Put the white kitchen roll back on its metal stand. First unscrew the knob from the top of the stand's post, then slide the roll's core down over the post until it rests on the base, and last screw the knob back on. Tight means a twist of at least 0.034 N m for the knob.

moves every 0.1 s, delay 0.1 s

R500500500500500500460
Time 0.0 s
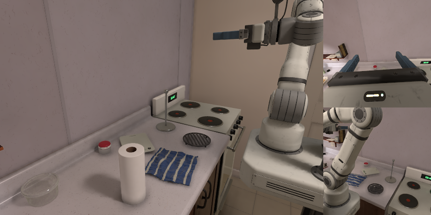C520 R545498420412507547547496588110e643473470

R499502505497502500500
R497506512491505500500
R494511522482510500500
R491517531473516500500
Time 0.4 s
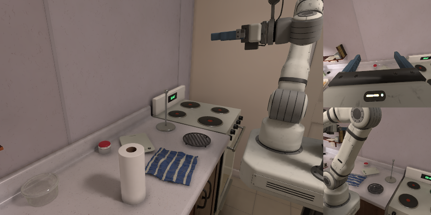C520 R544500424414512550551505586096e645473469

R490521537466522503500
R490522539461527506500
R491522537459530510500
R492521534460532513500
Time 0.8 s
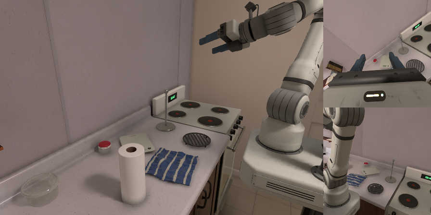C520 R539509440433538564574546550070e655471454

R492519532462534515500
R492517530465535516500
R492516528467536518500
R492516527469538519500
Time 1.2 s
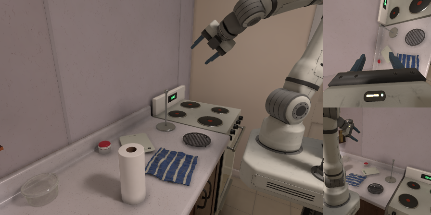C520 R536517453455562564567571478070e654466436

R492515526472539520500
R492515525474540520500
R493514524475541520500
R492513524477542520500
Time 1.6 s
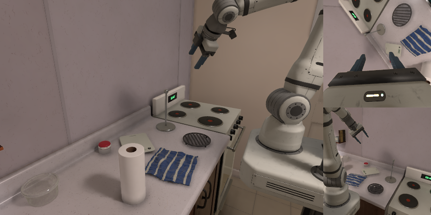C520 R532524465470577556515562423070e643462426

R492513524479543520500
R491513524481544520500
R491513523482544519500
R491513524483545518500
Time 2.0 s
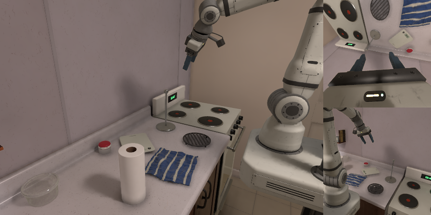C520 R528529475479586546446529421070e630460424

R491513524484546518500
R491513525485547517500
R491513525485547516500
R490514526486547515500
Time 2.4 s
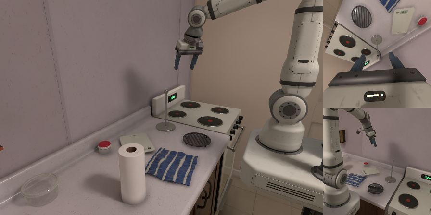C520 R524535486484592536404494473070e618459427

R489514526487548513500
R489514527487549512500
R489515528487549511500
R489516530487549510500
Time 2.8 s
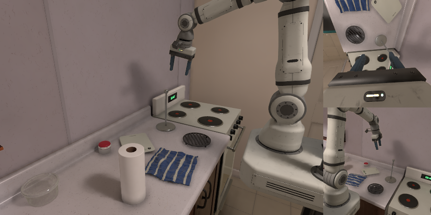C520 R519542498489596526414477546070e605460435

R488517532488550508500
R487519533488550506500
R486521536489550504500
R485522539489550502500
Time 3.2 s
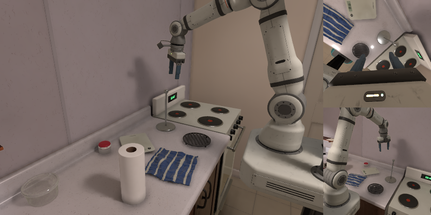C520 R514549512493599513472485595070e591465447

R485523538490545500500
R487523535493538499500
R489520529495529498500
R491516523497521498500
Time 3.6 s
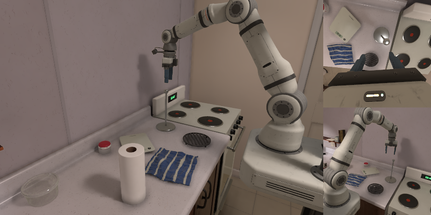C520 R508560528498600502534498594070e577475464

R494513517498513499500
R496509511
R498504506
hold
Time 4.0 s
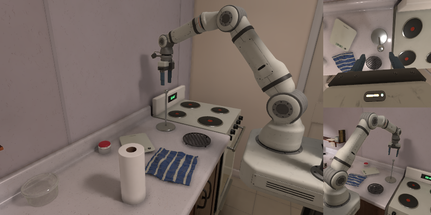C520 R505565535500600499548501587070e571483472

hold
hold
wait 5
R501505502500501500471
R501512505
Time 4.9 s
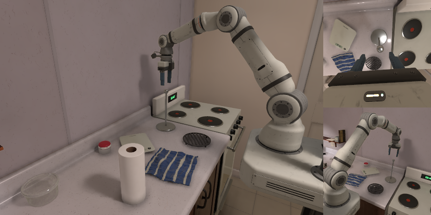C520 R505565535500600500548500588070e571483472

R501519507
R501522507
R501520505500501500500
R501516502
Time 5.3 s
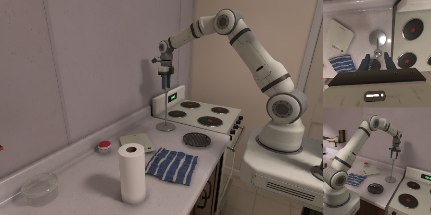C520 R506573538500600500549500587041e569486475

R500511500
R500508499
hold
R500502500
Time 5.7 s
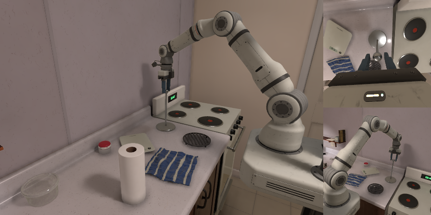C520 R506578538500600500550500587041e568487476

R500500500
hold
hold
hold
R501500500500500500480
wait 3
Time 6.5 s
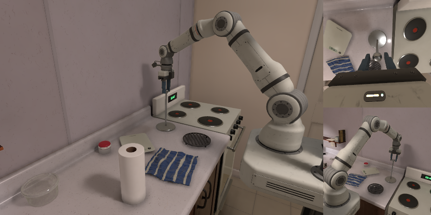C520 R506578538500600500549500587041e568487476

hold
hold
hold
hold
hold
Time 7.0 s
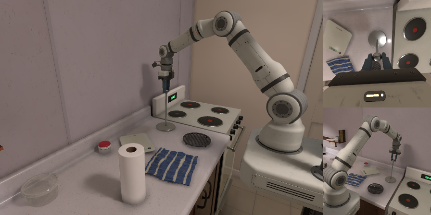C520 R506578538500600500549500587027e568487476

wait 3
R500500500500477500500
R500501500500454500500
R500501500500446501500
R499501500500445501500
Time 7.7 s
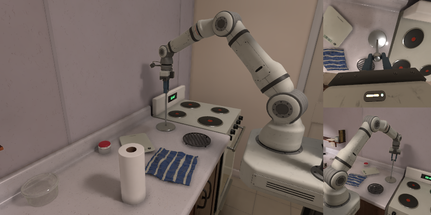C520 R506578538500600500518500598027e568487476

R500501500500445500500
R500501500499445500500
R500501500499445501500
R500501500499445501500
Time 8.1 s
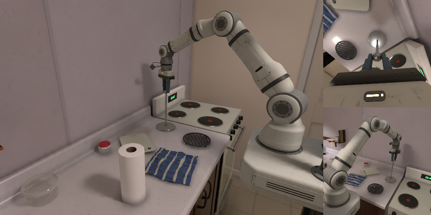C520 R506578538500600500440500580027e568487476

R500501500499444500500
R500501500500444500500
R500501500499445500500
R500501500499445500500
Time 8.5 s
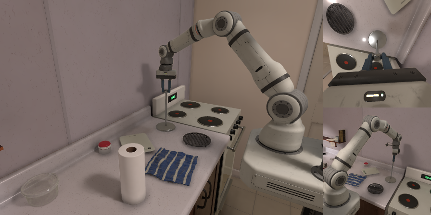C520 R506578538500600500400500510027e568487476

R500501500499445501500
R500501500499445501500
R500501500499445501500
R500501500500445501500
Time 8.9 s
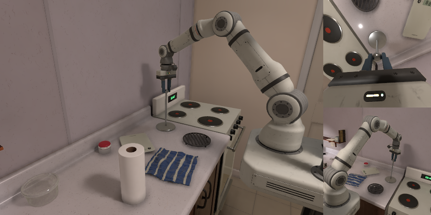C520 R506578538500600500425500434027e568487476

R500500500499445501500
R500500500499444501500
R500500500499444501500
R500500500499445501500
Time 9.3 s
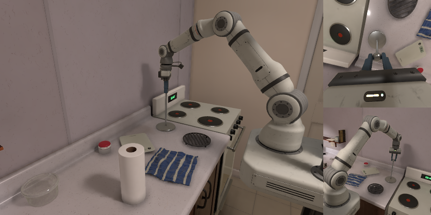C520 R506578538500600501498501400027e568487476

R500500500499445500500
R500500500499445500500
R500500500499445500500
R500500500499445500500
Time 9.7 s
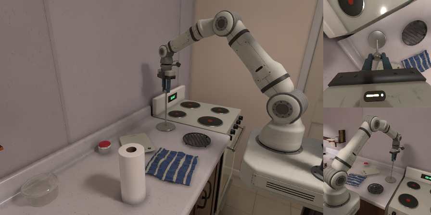C520 R506578538500600501572500431027e568487476

R500500500499444500500
R500500500499444500500
R500500500499445500500
R500500500499449500510
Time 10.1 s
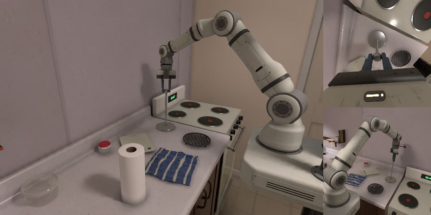C520 R506578538500600501600500507027e568487476

R500500500499468500500
R500500500500488500500
hold
R500499499500504500500
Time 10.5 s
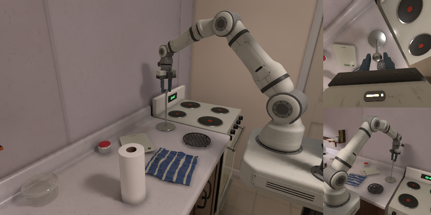C520 R506578538500600500584500554037e568487476

R500499499500523500500
R500499500500544500500
R500500500500554500500
R500500500500555499500
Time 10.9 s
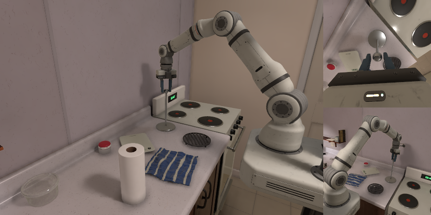C520 R506577538500600500597500523037e568487476

R500500500500555499500
R500500500501555499500
R500499500501555500500
R500499500500555500500
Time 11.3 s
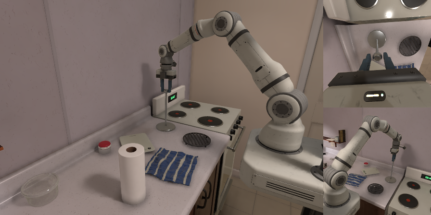C520 R506577538500600500583500444037e568487476

R501500500500556499500
R501500500500556499500
R500500500501555500500
R500500500501555500500
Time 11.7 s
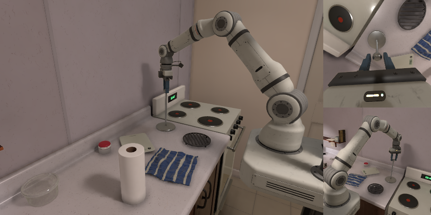C520 R506577538500600500514500401037e568487476

R500500500500555499500
R500500500500555499500
R500500500500555500500
R500499499500555500500
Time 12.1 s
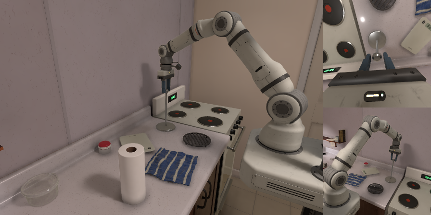C520 R506578538501600500437500422037e568487476

R500499500500556500500
R500500500500556500500
R501500500500555499500
R501500500501555499500
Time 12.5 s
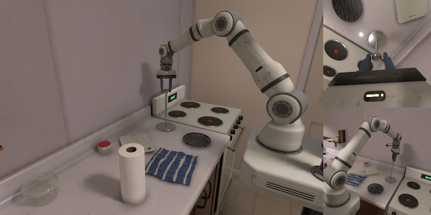C520 R505577538500600500400500494037e568487476

R500500500501555499500
R500499500500555500500
R500499500500555500500
R500500500501555500500
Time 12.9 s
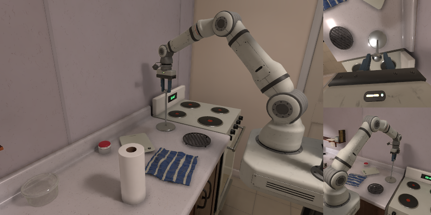C520 R506577538500600500428500569037e568487476

R500500499501555499500
R500500499500555499500
R500500500500556500500
R500500501501552500500
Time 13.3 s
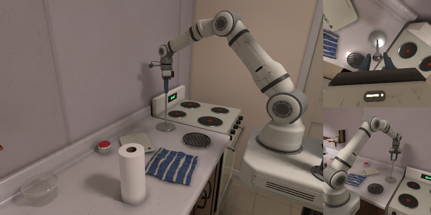C520 R506577538500600500502500600037e568487476

R500499500500532500500
R500499499500511500500
R501500500500502500500
R500500500500500500484
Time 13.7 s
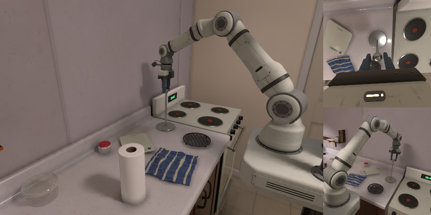C520 R505577538500600500550500587037e568487476

R500500500
hold
hold
hold
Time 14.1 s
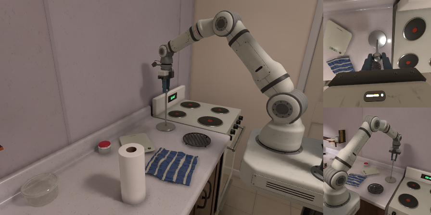C520 R506577538500600500550500587027e568487476

hold
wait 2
R500500499500477500500
R500500499500454500500
R500500499500446500500
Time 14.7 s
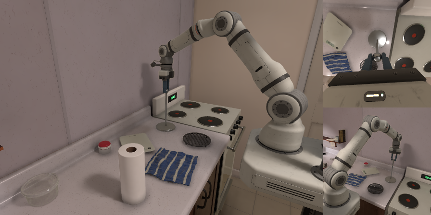C520 R506577538500600500528500596027e568487476

R500500500500445501500
R500500500499445501500
R500500500499445501500
R500500500499445501500
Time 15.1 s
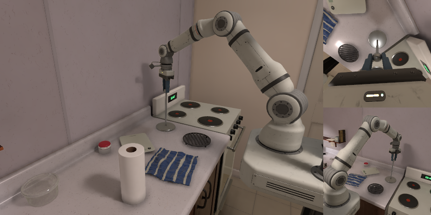C520 R506577538500600500449500586027e568487476

R500500500499445500500
R500500500500444500500
R500500500499444501500
R500500500499445500500
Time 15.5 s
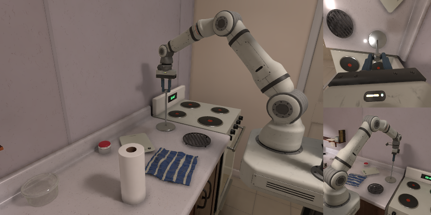C520 R506577538500600500402500520027e568487476

R500500500500445500500
R500500500500445501500
R499500500499445501500
R499500500499445501500
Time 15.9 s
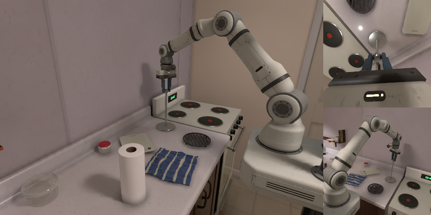C520 R506577538500600500419500442027e568487476

R499500500499444501500
R499500500499444501500
R499500500499445501500
R500500500499445501500
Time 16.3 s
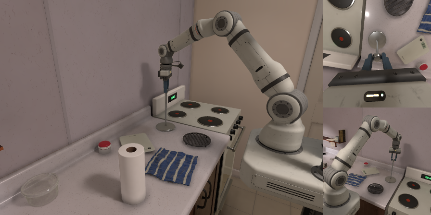C520 R506577538501600501488501401027e568487476

R500499500499445501500
R500499500499445501500
R500499500499445500500
R500499500499445500500
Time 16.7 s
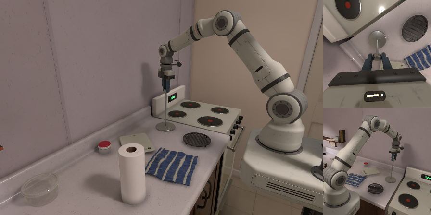C520 R505577538500600501565501424027e568487476

R501499500499445500500
R501498500499444500500
R501498500499444500500
R501498500499445500500
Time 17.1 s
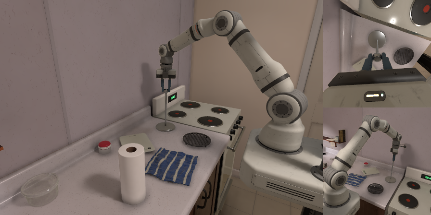C520 R505577538500600501600500497027e568487476

R500497499499449500500
R500497499500468500500
R500497500500488500500
hold
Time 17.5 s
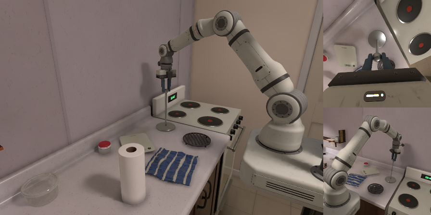C520 R506577538500600500585500553027e568487476

hold
R501499500
hold
hold
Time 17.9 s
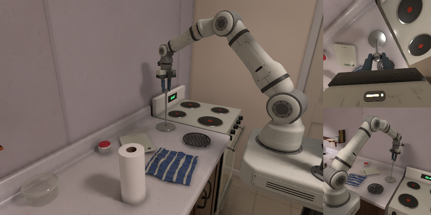C520 R506577538500600500585500553027e568487476

R500499500
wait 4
R501500500500500500510
hold
hold
hold
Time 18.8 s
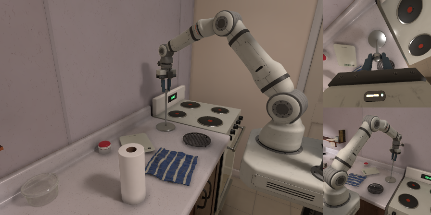C520 R506577538500600500585500553031e568487476

hold
R500499500500514500500
R500499499500537500500
R500500499500551500500
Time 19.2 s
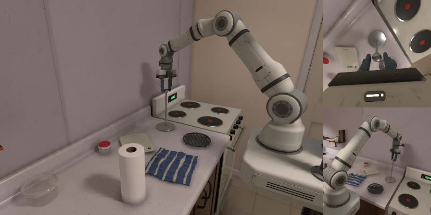C520 R506577538500600500592500539037e568487476

R500500500500554499500
R500500500500555499500
R500500500501556499500
R500500500501555499500
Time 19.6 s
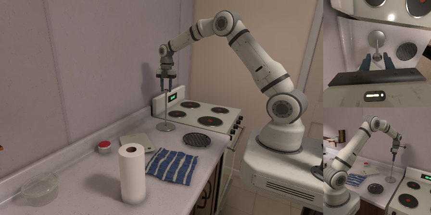C520 R506577538500600500592500460037e568487476

R500500500500555500500
R500500500500555500500
R500499500500555499500
R500499499500555499500
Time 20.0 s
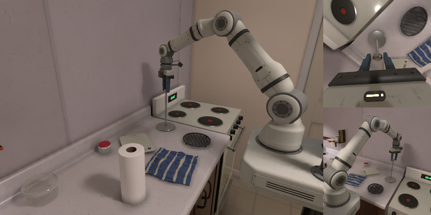C520 R506577538500600500533500406037e568487476

R500500500501556500500
R500500500501556500500
R500499500500555500500
R500500500500555499500
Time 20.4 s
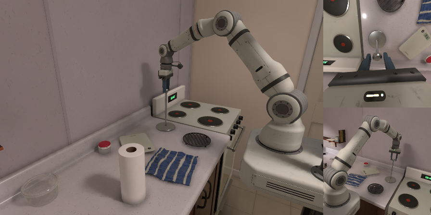C520 R506577538500600500452500412037e568487476

R501500500500555499500
R500500500500555500500
R500499500500555500500
R500500500500556500500
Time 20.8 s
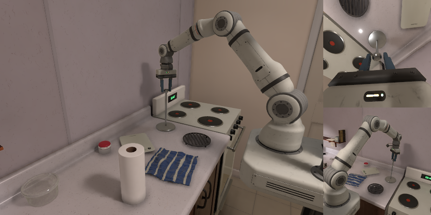C520 R506577538500600500403500475037e568487476

R500500500501556499500
R501500500501555499500
R500500500500555500500
R500499500500555500500
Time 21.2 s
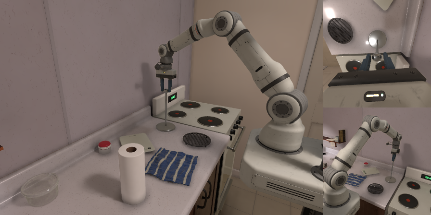C520 R506577538500600500416500555037e568487476

R500499500500555500500
R500500499501555500500
R501500500501555499500
R500499500500555499500
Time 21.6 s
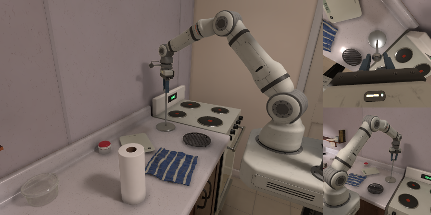C520 R506577538500600500484500599037e568487476

R500500500500555500500
R500500500500541500500
R501499500500519500500
R500500500
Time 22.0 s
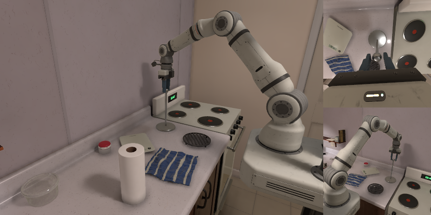C520 R506577538500600500549500587037e568487476

R500500500500500500484
hold
hold
hold
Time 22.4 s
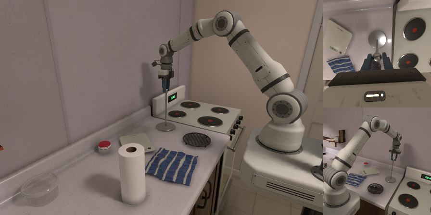C520 R506577538500600500550500587028e568487476

hold
hold
R500500500500477500500
R500500500500454500500
R500500500500446501500
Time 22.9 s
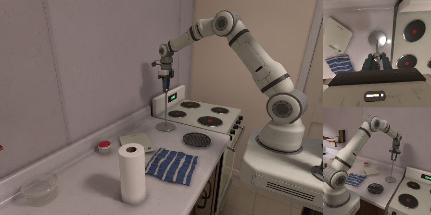C520 R506577538500600500538500593027e568487476

R500500500500445501500
R501500500500445500500
R501500500500445500500
R500499500499445500500
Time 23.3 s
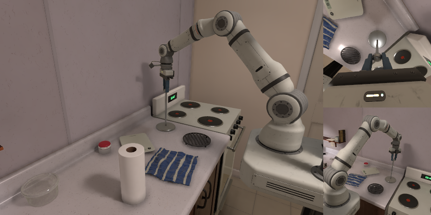C520 R506577538500600500458500591027e568487476

R500499500499445501500
R500500500500445501500
R500499501500444501500
R500499501500444500500
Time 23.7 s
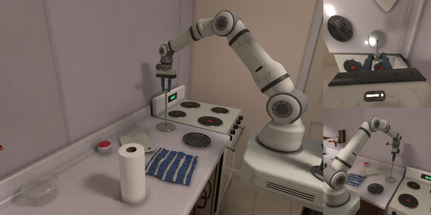C520 R506577538500600500405500531027e568487476

R500500501500445500500
R500500500500445500500
R500500500500445501500
R500499500500445501500
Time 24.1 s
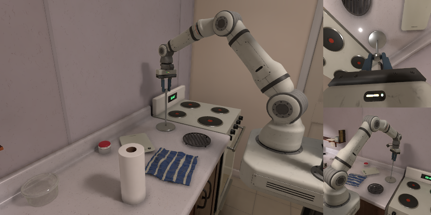C520 R506577538500600500413500450027e568487476

R500499501500445500500
R500499500500445500500
R499500500499445501500
R500500500499444501500
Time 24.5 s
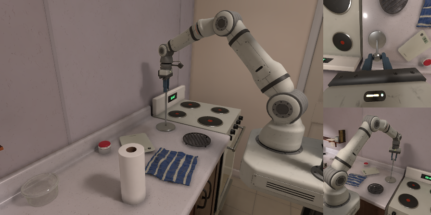C520 R506576538500600500477500403027e568487476

R500500500500444501500
R500499500500445501500
R500499500500445500500
R500499500500445500500
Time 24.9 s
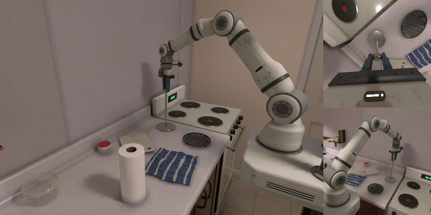C520 R506576538500600500557500418027e568487476

R500499500500445501500
R500498500500445501500
R500498500500445501500
R500499500500444500500
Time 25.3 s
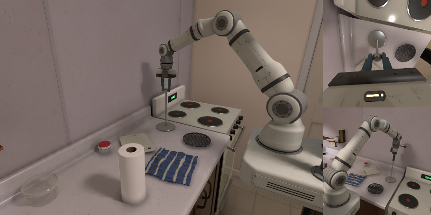C520 R506576538500600500599500486027e568487476

R500499500500448500500
R500499500499468500500
R500499500499489500500
R500500500500498500500
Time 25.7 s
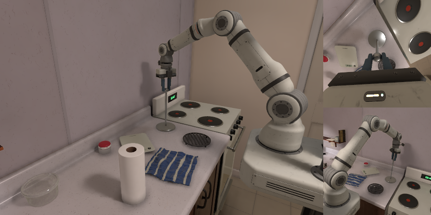C520 R506576538500600500585500552027e568487476

hold
R501498499
R501492500
R500485497
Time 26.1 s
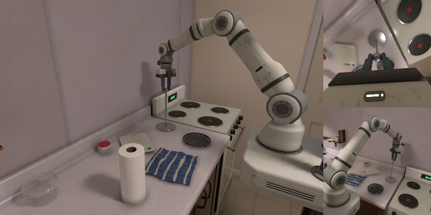C520 R506575538500600500584500554027e568487476

R501480486500499500500
R501479472500497500500
R502487458500495500500
R502498448500494500500
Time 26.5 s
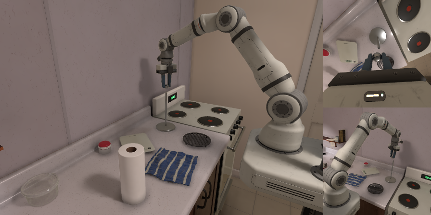C520 R506568532500600500583500555027e571482471

R503507445499494500500
R503514446499494500500
R502523450500495500500
R502531456500495500500
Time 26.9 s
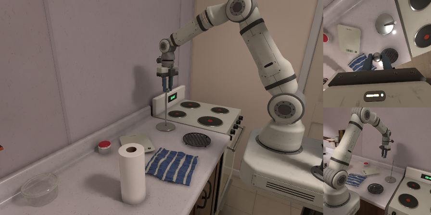C520 R507570509500600500578500563027e576474458

R502539465499496500500
R502547475499498500500
R501552485
R500554491500501500500
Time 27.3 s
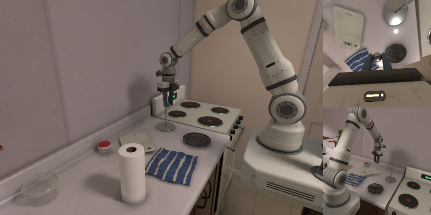C520 R508587493500600500574500567027e572474454

R500555495
R500555496500501500500
R500551497500502501500
R501546498
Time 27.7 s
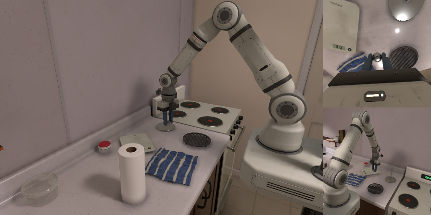C520 R508611490501600500575500566027e561483460

R501539499
R500532500
R500523500
R501516500
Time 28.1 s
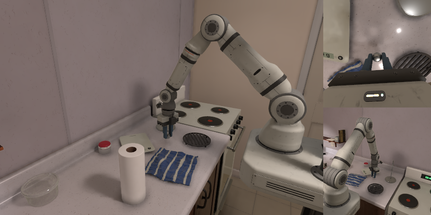C520 R508629490500600500576501565027e553492465

R501510500
R500508500
hold
R500501500
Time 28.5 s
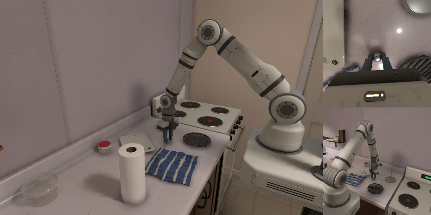C520 R508635490500600500576501565027e550496466

hold
hold
hold
R500500500500500500513
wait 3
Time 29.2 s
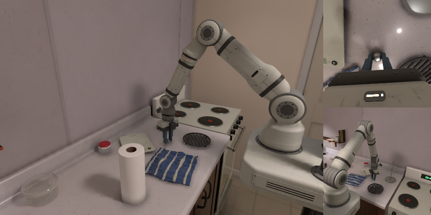C520 R508635490500600500576501565028e550496466

hold
hold
R500498500
R500491500
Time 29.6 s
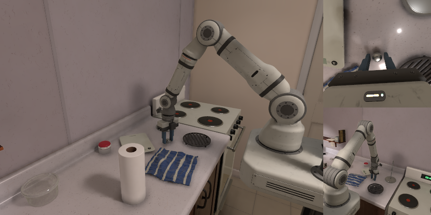C520 R508635490500600500576501565040e550496466

R500482499501500500540
R500470498502499501540
R499460496502498502540
R497453492504496504540
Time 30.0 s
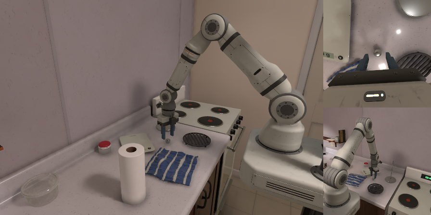C520 R508625489499600501575500566055e554491464

R494449487506493505540
R491451479507490507540
R489455472508488508532
R488460466508487508500
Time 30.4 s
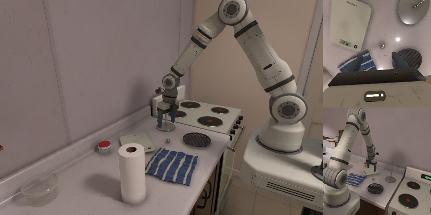C520 R505604482489599510567500574091e566477452

R486465461507486509500
R484471457506485510500
R483476455505484509500
R483480452504484509500
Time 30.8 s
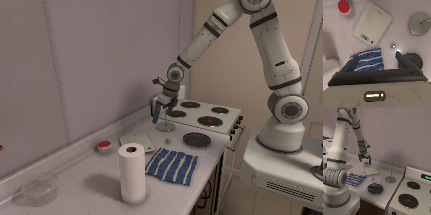C520 R498589464472595516549500587109e577468439

R483483450503484509500
R483486448502484507500
R483489447501485505500
R482492446501486503500
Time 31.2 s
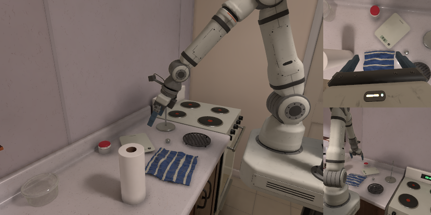C520 R491582442458590512527500596109e583465431

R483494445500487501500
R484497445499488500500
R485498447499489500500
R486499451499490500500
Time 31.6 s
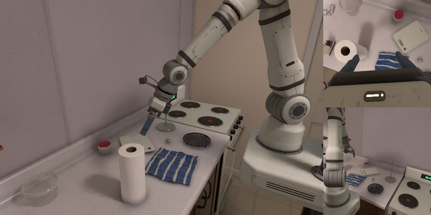C520 R484580418455589504509500600109e581466424

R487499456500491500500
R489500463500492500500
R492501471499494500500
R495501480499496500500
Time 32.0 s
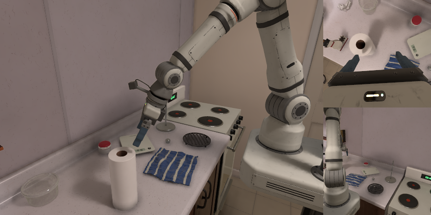C520 R479580400455589499496499600109e577468418

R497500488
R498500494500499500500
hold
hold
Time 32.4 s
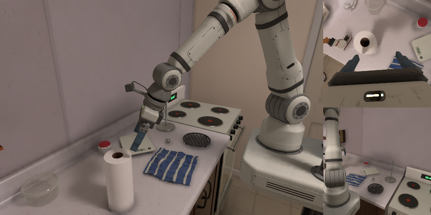C520 R478580395455589497493500600109e575469416

hold
hold
R495502495500499501500
R488504489
R480508481500498502500
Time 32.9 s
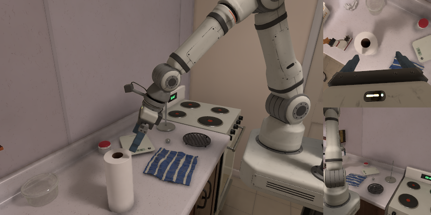C520 R476580394455589497492500600109e574470416

R475512476499496503500
R477520479499496503500
R481525487500497503500
R487525493500498502500
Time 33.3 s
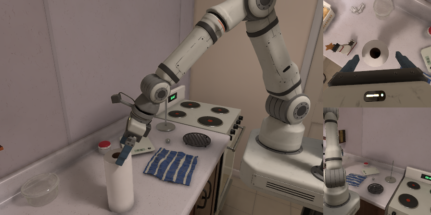C520 R467587386452587494488500599109e565475411

R492522497
R496516500
R498511500
R499505500
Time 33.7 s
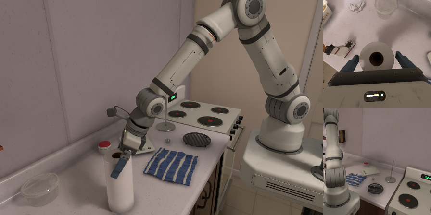C520 R463596384451587493487500599109e558481409

hold
hold
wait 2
R500500500500500500466
hold
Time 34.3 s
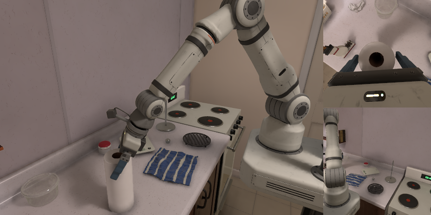C520 R463597384451587493487500599109e557482408

hold
hold
hold
hold
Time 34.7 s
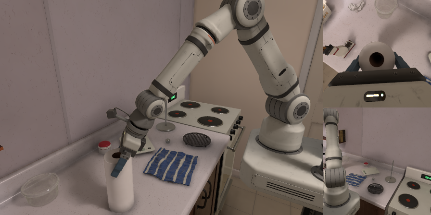C520 R463597384451587493487500599085e557482408

hold
hold
hold
R500492500
R500482500
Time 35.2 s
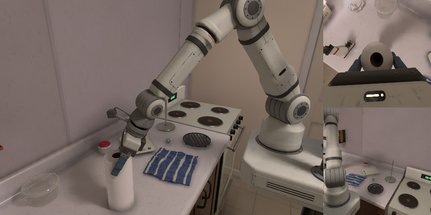C520 R463597384451587493487500599077e557482408

R500469501500500500500
R501459503
R503451509500502500500
R505448516500503500500
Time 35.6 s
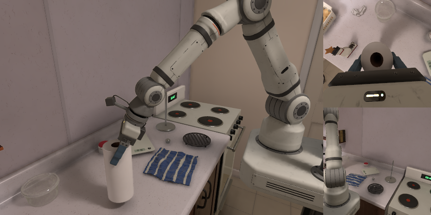C520 R463585385451587494487500599077e563477411

R506449523500504500500
R507453529500506500500
R509457535500507500500
R510462540500508500500
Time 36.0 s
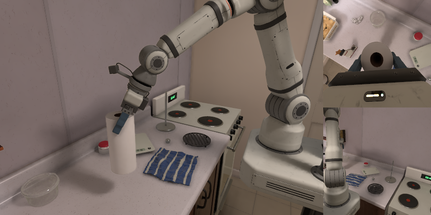C520 R466563394451587497493500600077e575469417

R512467545500509500500
R512471547500509500500
R513474549500510500500
R513478551500511500500
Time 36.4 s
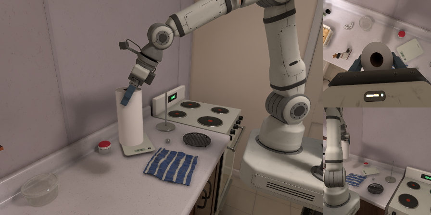C520 R471548413451587503506500600077e586464423

R514481553501512500500
R514483553501512500500
R514486553500512500500
R514488554500512500500
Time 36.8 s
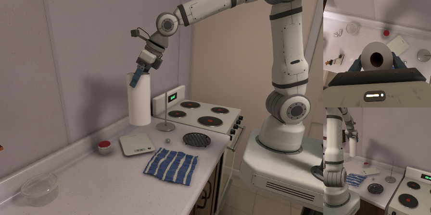C520 R476540436452587511523500597077e594462428

R515489555501513500500
R515490555501513500500
R515492555500513500500
R514493555500513500500
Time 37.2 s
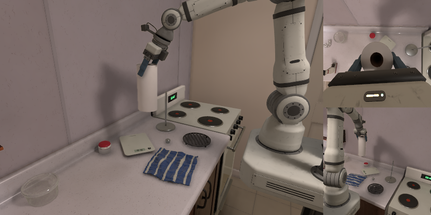C520 R483535460455587520540500592077e598461431

R514494555501512500500
R515495555501512500500
R516496555500513500500
R515497556500513500500
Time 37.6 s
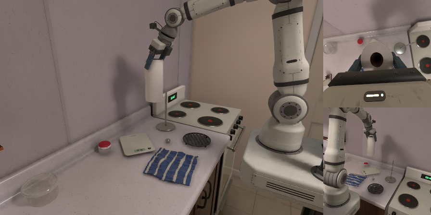C520 R489532484459587528556500583077e598461435

R515498556501512500500
R515498555501512500500
R515499555500511500500
R514500554500511500500
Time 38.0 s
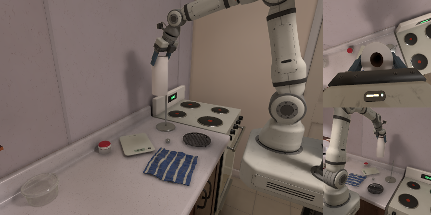C520 R496531508465587535571500571077e595463441

R513500550501510500500
R512500544501509500500
R511500536501507500500
R508500529500505500500
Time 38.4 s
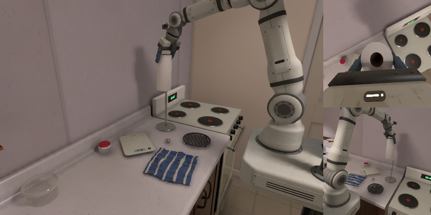C520 R502532530470587539580500560077e591465449

R505500520500503500500
R504499512501502500500
R502499505
hold
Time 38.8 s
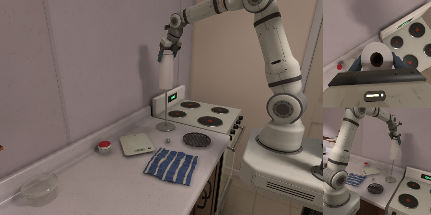C520 R504532540473587541583500555077e589467453

hold
R500507500
R500515500
R500523500
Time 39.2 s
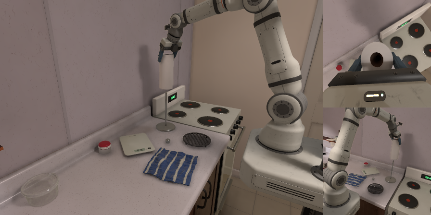C520 R504533540473587542584500555077e588467454

R501529499
R501538499
R500545500
R500550500
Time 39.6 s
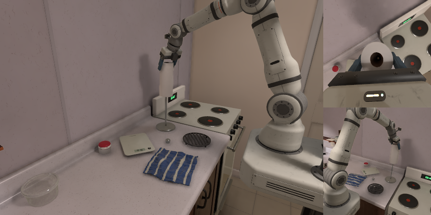C520 R504546540473587542583500555077e586468456

R501552500
R501552499
R501551499
R500546499
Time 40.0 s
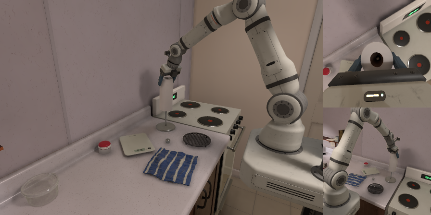C520 R504569540473587542583500555077e581472461

R501541500
R501533500
R500526500
R500519499
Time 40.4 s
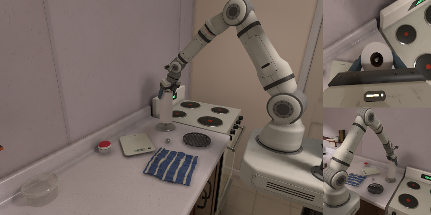C520 R504587540473587541583500555077e574478467

R501513499
R501509500
R500506500500501500500
R500503500
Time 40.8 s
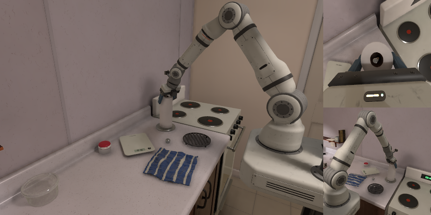C520 R504594540473587541583500555077e572480469

hold
hold
R500501500500500500533
R500500500
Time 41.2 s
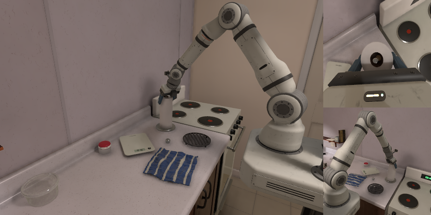C520 R504594540473587542584500554077e571481469

hold
R500498500
R502492497
R503485494500499500500
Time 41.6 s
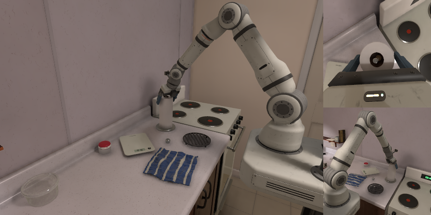C520 R504594540473587542584500554104e572481469

R505475489
R507467484499499500500
R507462475499497500500
R506463466500496499460
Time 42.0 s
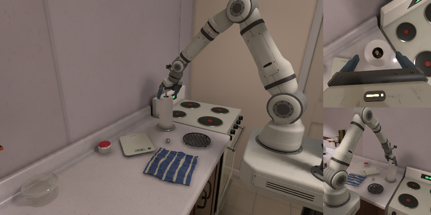C520 R507582534472587541583501556110e577475463

R503473457500494499460
R499485451500493500460
R497499448498492499460
R496512449496492497460
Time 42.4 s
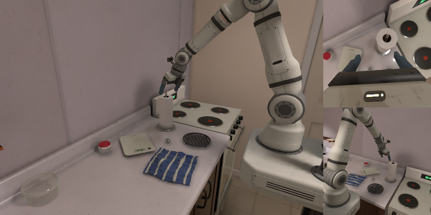C520 R508572515469587538577500563095e587467450

R496528456492494494460
R498541465489497491463
R500549473488500489500
R501551479487501488500
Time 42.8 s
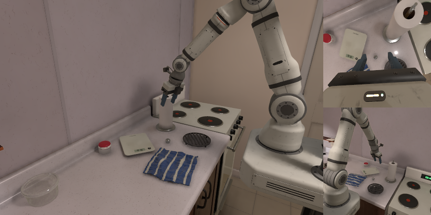C520 R506585497476594525573500569059e583467447

R502552485487502488500
R502552489487503489500
R502548492489503491500
R502541495491502493500
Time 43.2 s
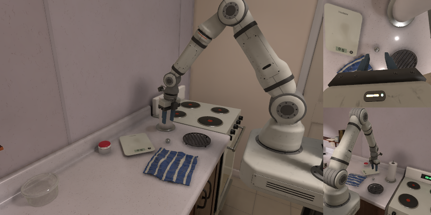C520 R507608491493599508575500566044e567478456

R502533497494501495500
R501526499497501498500
R500518499499501499500
R500512500
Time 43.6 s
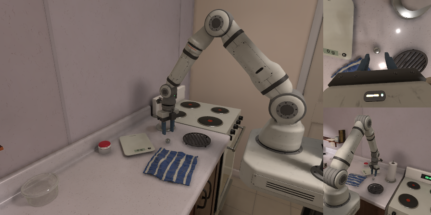C520 R508622490500600500576500565044e557488462

hold
R501501500
hold
hold
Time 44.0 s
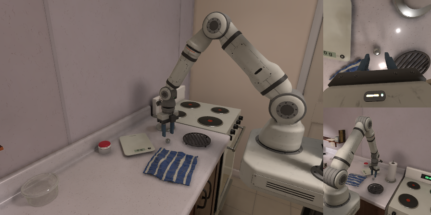C520 R508624490500600500576500564044e555490463

R500500500
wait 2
R500507499500500500497
R500515499
R499520500
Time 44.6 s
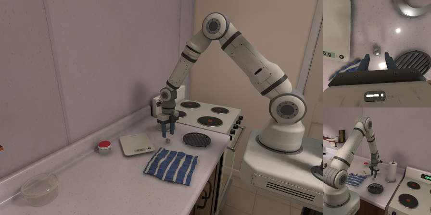C520 R508626490500600500576500564042e554490463

R499519500
R500515500
R500511500
hold
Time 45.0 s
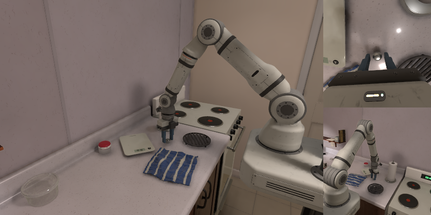C520 R508634490500600500576500564041e550495466

R500501500
hold
hold
R500500500500500500480
hold
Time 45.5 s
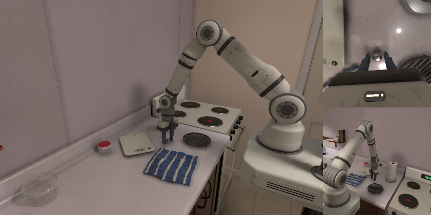C520 R508635490500600500576500564041e550496466

hold
hold
hold
hold
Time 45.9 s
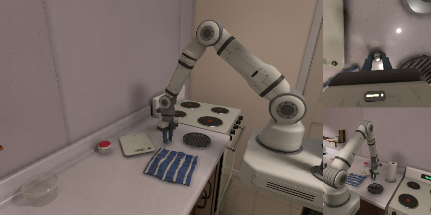C520 R508635490500600500576500564027e550496466

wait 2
R500492500
R500482500
R501469500
R501460500500499500500
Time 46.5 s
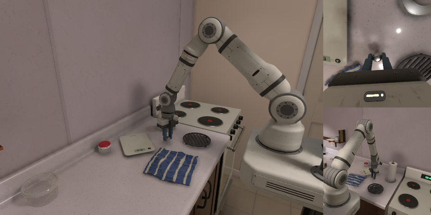C520 R508630490500600500576500564027e551494465

R500451501
R500447501499499500500
R500445503499498500500
R500445506
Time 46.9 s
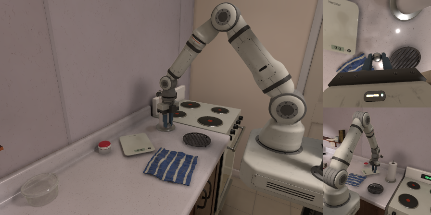C520 R508608490500600500575500566027e562483459

R500445509
R499446512
R499448517
R499451523500501500500
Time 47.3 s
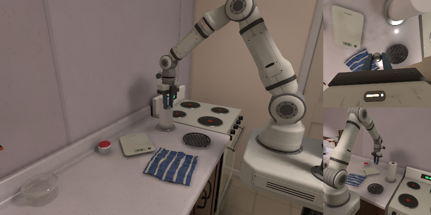C520 R507584495500600500575500566027e572474455

R499459533500503500500
R498469542500505500500
R497484550500506499500
R497496553501506499500
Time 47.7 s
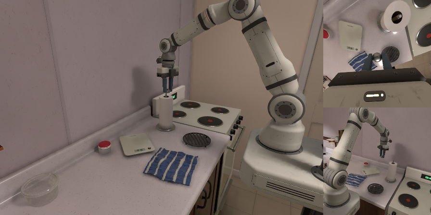C520 R507568510500600499578501562027e576473457

R498503550501506500500
R499504544500505501500
R499505536500504500500
R499507528501503500500
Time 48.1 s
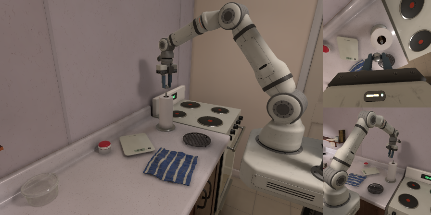C520 R506569531500600499583501556027e572481469

R499508518501502500500
R500506510
R500503504
hold
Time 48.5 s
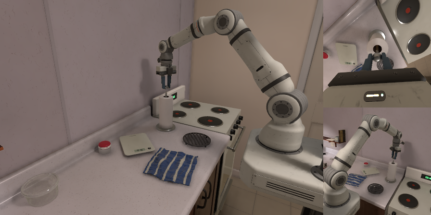C520 R506572538500600500584500554027e569486475

hold
hold
R500500500
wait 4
R500500500
R500502500
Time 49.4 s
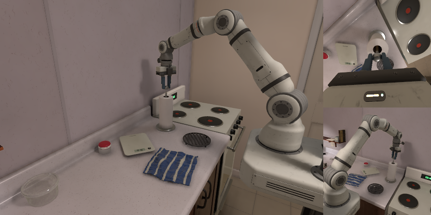C520 R506572538500600500584500554027e569486475

R500504500
R500505500
R500504500
R500504500
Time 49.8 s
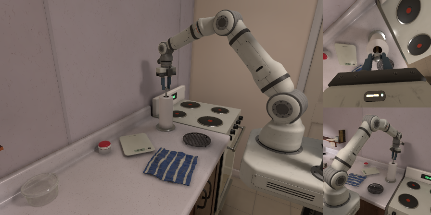C520 R505574538500600500584500554027e569486476

R500504500
R500504500
R501504500
R501505500
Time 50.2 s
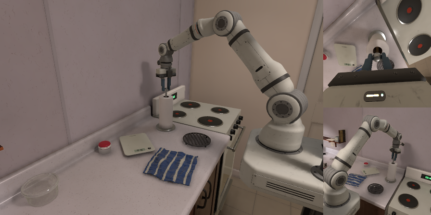C520 R505575538500600500584500554027e568487476

R501506500
R500500500
hold
hold
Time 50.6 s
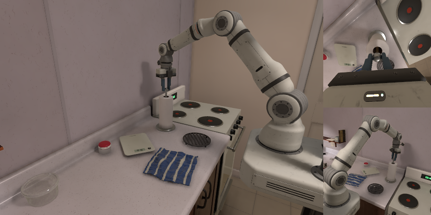C520 R505575538500600500584500554027e568487476

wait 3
R501500500
R501502499500501501500
R500503499
R500503500
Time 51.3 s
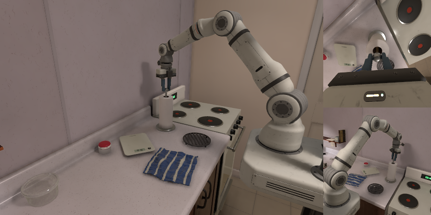C520 R506576538500600500585500553027e568487476

hold
hold
R500500500
hold
hold
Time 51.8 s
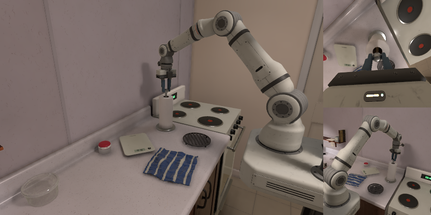C520 R506577538500600500585500553027e568487476

R500501500500523500500
R501501500500546500500
R501501500500554500500
R501501500500555499500
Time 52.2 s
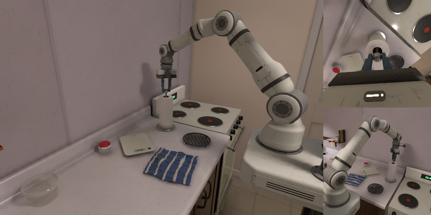C520 R506577538499600500599501512027e568487476

R501501500500555499500
R501501500500555499500
R501501500500556499500
R501501499500556499500
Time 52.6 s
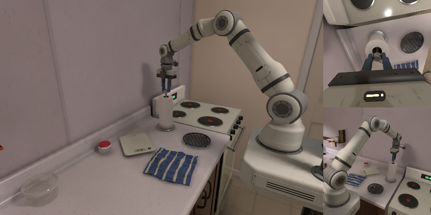C520 R506577538499600500576501435027e569487476

R501501499500555499500
R501501499500555499500
R501501499499555499500
R501501499499555499500
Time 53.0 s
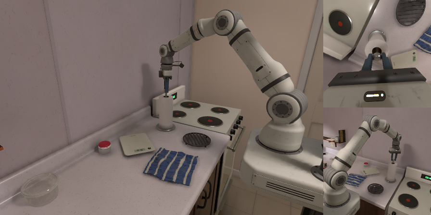C520 R506577538499600501504501400027e569486476

R501501499499555499500
R500501499499555499500
R500501499499555499500
R500501499500556499500
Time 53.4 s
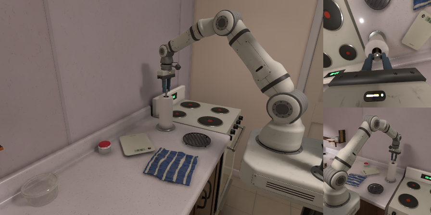C520 R506577538500600501429500429027e568486476

R500501499500556499500
R500501499500555499500
R500501499500555499500
R500501499500555499500
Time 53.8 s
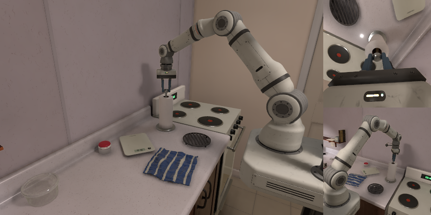C520 R506577538500600500400500505027e568487476

R500501499499555499500
R500501500499555499500
R500501500500555499500
R500501500500555499500
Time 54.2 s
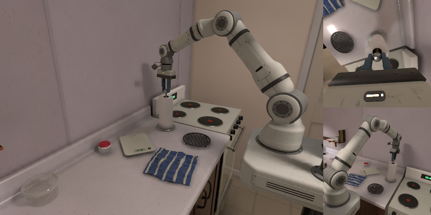C520 R505577538499600500436499577027e568487476

R500500500499556499500
R500500500499556499500
R500500500499555499500
R500500500500551499510
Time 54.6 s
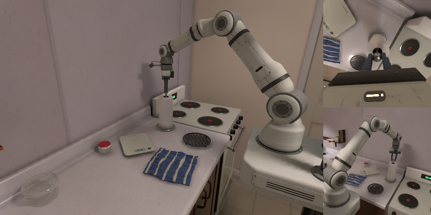C520 R505577538499600500513500599027e568487476

R500500500500532499500
R500500500499512500500
hold
R501500500500496500500
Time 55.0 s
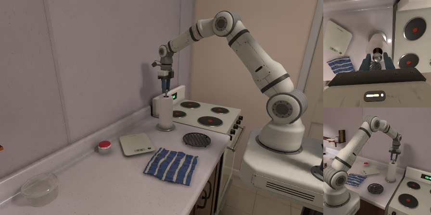C520 R505578538500600500550501586037e568487476

R501500499500477500500
R501499499500456500500
R501499500500446500500
R500499500500445501500
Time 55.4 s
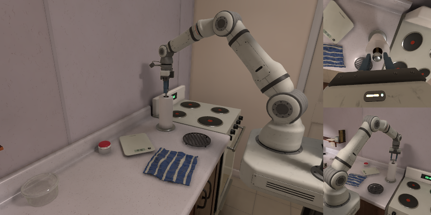C520 R506577538500600500509500600037e568487476

R500500500499445501500
R500500500499445500500
R500500500500445500500
R500500500500445501500
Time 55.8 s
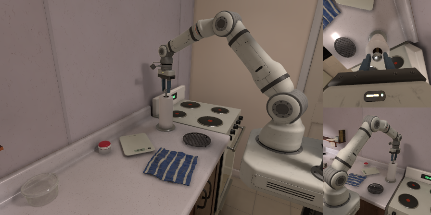C520 R506577538501600500433501574037e568487476

R501499500499444501500
R501499500499444500500
R500500500500445500500
R499500499500445501500
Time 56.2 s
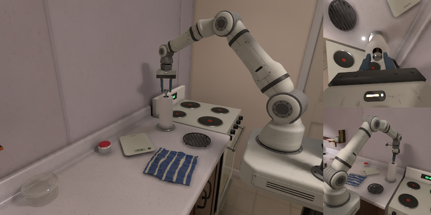C520 R506577538501600500400501500037e568487476

R500500500500445501500
R501500500500445500500
R501500500500445500500
R500499500499445500500
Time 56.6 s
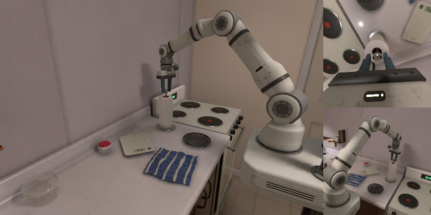C520 R506577538500600501432501427037e568487476

R500499500499445500500
R500500500500445501500
R500500500500444501500
R500500500500444500500
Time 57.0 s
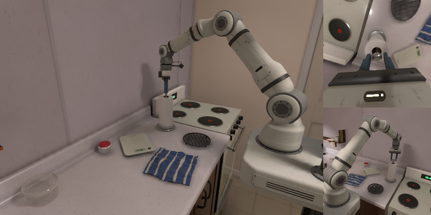C520 R506577538500600500508500400037e568487476

R500500500500445500500
R500500499500445501500
R501499499499445501500
R501499500500445500500
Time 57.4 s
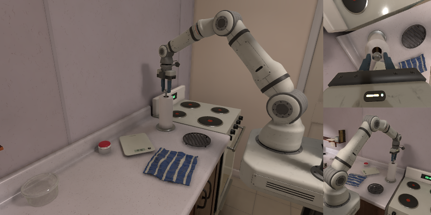C520 R506577537499600500579501439037e568487476

R500500501500445500500
R499500500500445501500
R500500500499445501500
R501500500500448500500
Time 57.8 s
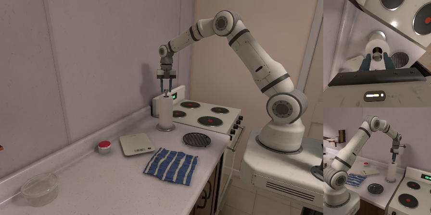C520 R506577538499600500599501516037e568487476

R500500500500467500500
hold
hold
R501500500500500500484
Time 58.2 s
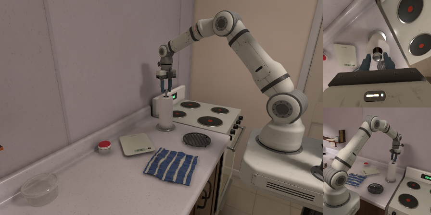C520 R506577538500600500585500553037e568487476

hold
hold
R500499500
hold
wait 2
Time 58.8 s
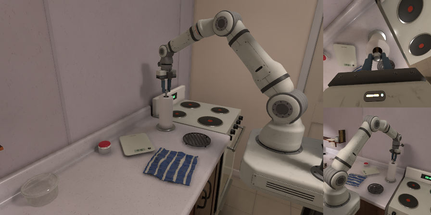C520 R506578538500600500585500553027e568487476

hold
hold
R500498500
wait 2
R500499500500523500500
R500499500500546500500
R500499500501555500500
R500499500501555499500
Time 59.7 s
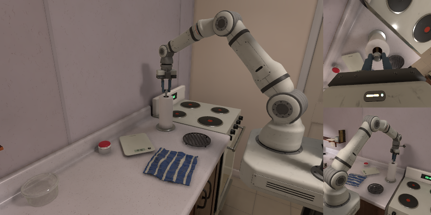C520 R506578538499600500599501512027e568487476

R500499500500555499500
R501499500500555499500
R501499500500555499500
R501499500500555499500
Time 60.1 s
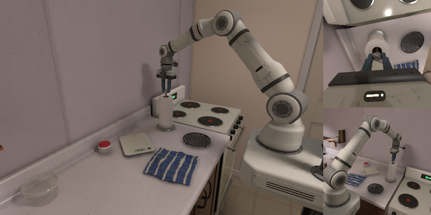C520 R506578538499600500576501435027e568487476

R501499500500555499500
R501499500500556498500
R501499500500556498500
R501499500500555499500
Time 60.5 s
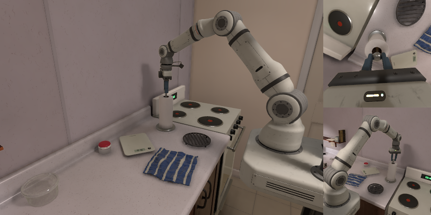C520 R506578538500600501503501400027e568487476

R501499500500555500500
R501499499500555499500
R501499499500555499500
R501499499500555499500
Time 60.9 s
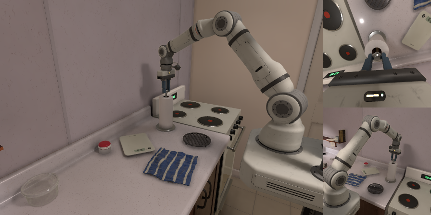C520 R506578538500600500429500429027e568487476

R501499499500556499500
R501499499500556499500
R500499499500555499500
R500499499500555499500
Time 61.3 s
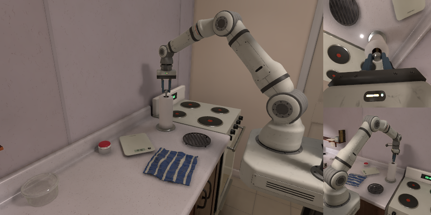C520 R506578538500600500400500505027e568487476

R500499499500555499500
R501499500500555499500
R501499500500555499500
R500499500500555499500
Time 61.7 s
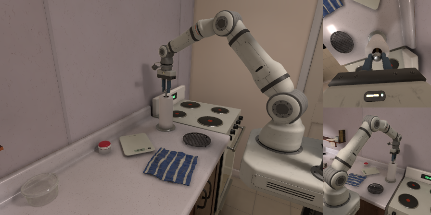C520 R506578538499600500436499577027e568487476

R500499500499555499500
R500499500499556499500
R500500499500556499500
R500500499500551499510
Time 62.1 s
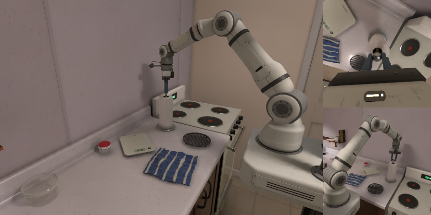C520 R506578538499600500513500599027e568487476

R500499500499532500500
R500499500499512500500
R501500500
R501500500500496500500
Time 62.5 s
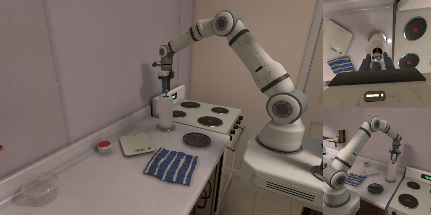C520 R506578538499600500550501586037e568487476

R500500500500477500500
R500499500500457500500
R500499499500447500500
R500500499500445500500
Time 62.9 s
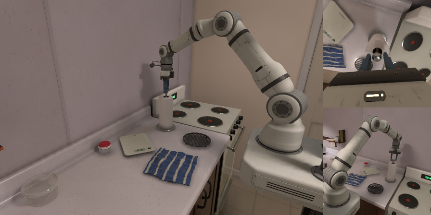C520 R506578538500600500510500600037e568487476

R501500500499446500500
R501500500499446501500
R500500500499445501500
R500499500500445501500
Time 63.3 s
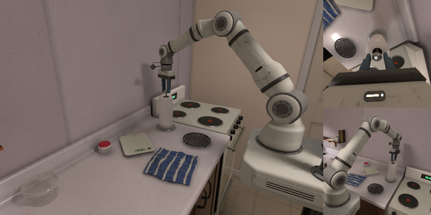C520 R506578538500600499434500575037e568487476

R500500500500446500500
R500500500500450500500
R500500500500468500500
R500499500500488500500
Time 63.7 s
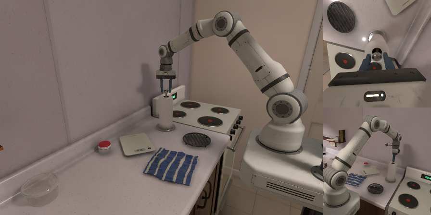C520 R506578538500600500400500510037e568487476

hold
R500500500500500500484
hold
hold
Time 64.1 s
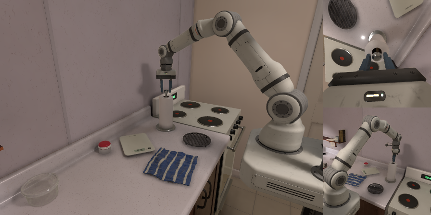C520 R506578538501600500400501505037e568487476

hold
hold
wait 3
R500500500500509500500
R500501500500518500500
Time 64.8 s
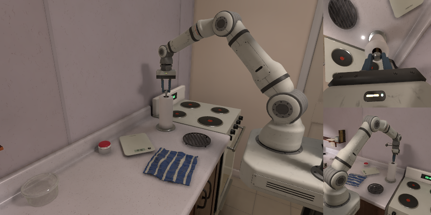C520 R506578538501600500400501505027e568487476

R500501500500521500500
R500501500500521500500
R500501500500521500500
R500500500500498500500
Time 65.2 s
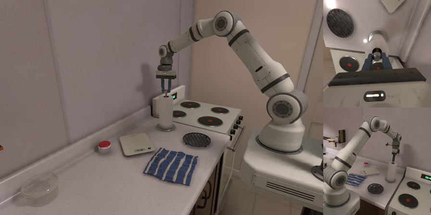C520 R506578538500600500405500532027e568487476

hold
R500500500500494500500
hold
hold
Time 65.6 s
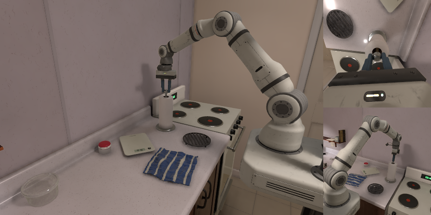C520 R506578538500600500405500531027e568487476

R500501500500508500500
R500502500500515500500
R500502500500515500500
R500502500500512500500
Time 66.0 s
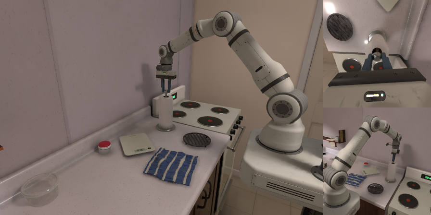C520 R506578538500600500409500540027e568487476

R500502500500509500500
hold
hold
R500500500500500500500
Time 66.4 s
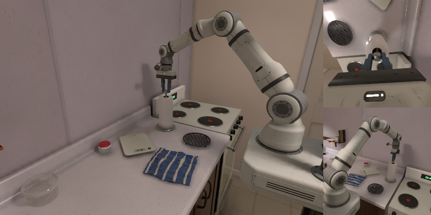C520 R506578538500600500414500550027e568487476

hold
hold
hold
R500500500500500500514
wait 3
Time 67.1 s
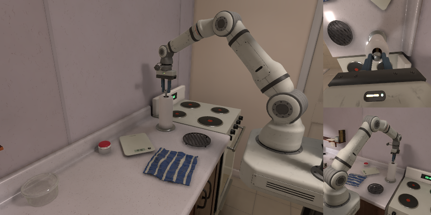C520 R506578538500600500414500550032e568487476

hold
hold
R500495500500501500540
R500488500500501500540
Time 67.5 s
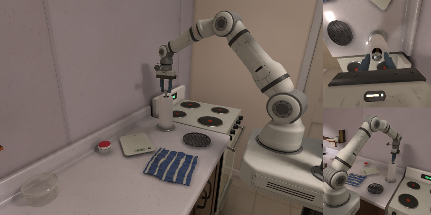C520 R506578538500600500414500551045e568487476

R500479500502500502540
R501473499504500504540
R504473496507500507540
R506476494509500509533
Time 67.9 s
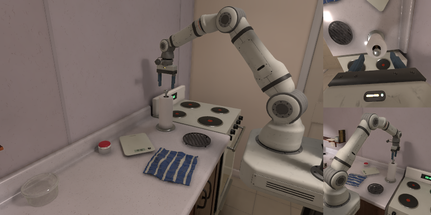C520 R506569538496600504414494551081e571484474

R508481492509500510500
R509486491508500509500
R510491492506500507500
R509493492505500505500
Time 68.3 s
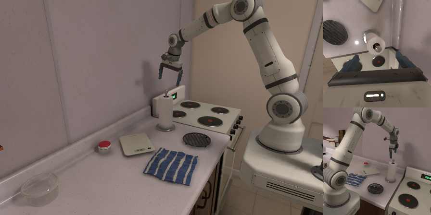C520 R509561534482597517416476549110e581473464

R507496494504500503500
R505497495502500502500
R503499497501500501500
R501500499
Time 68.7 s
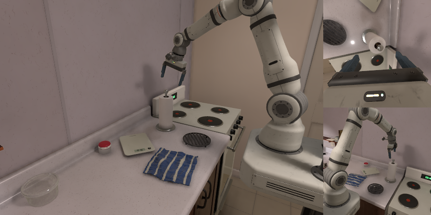C520 R512559532477595521418470548110e586469458

hold
hold
hold
hold
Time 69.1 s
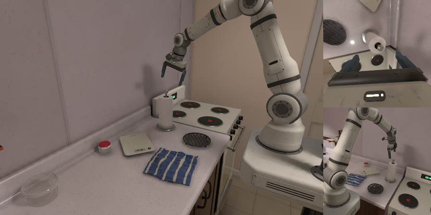C520 R512559532477595521417470548110e587469458

hold
hold
hold
hold
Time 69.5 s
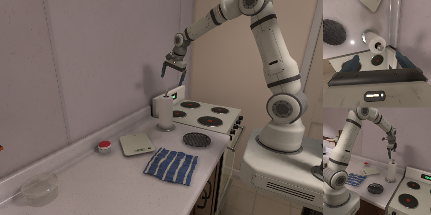C520 R512559532478595521417470548110e587469458

hold
hold
hold
hold
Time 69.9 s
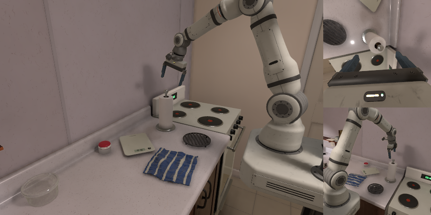C520 R512559531478595521417470548110e587469458

done
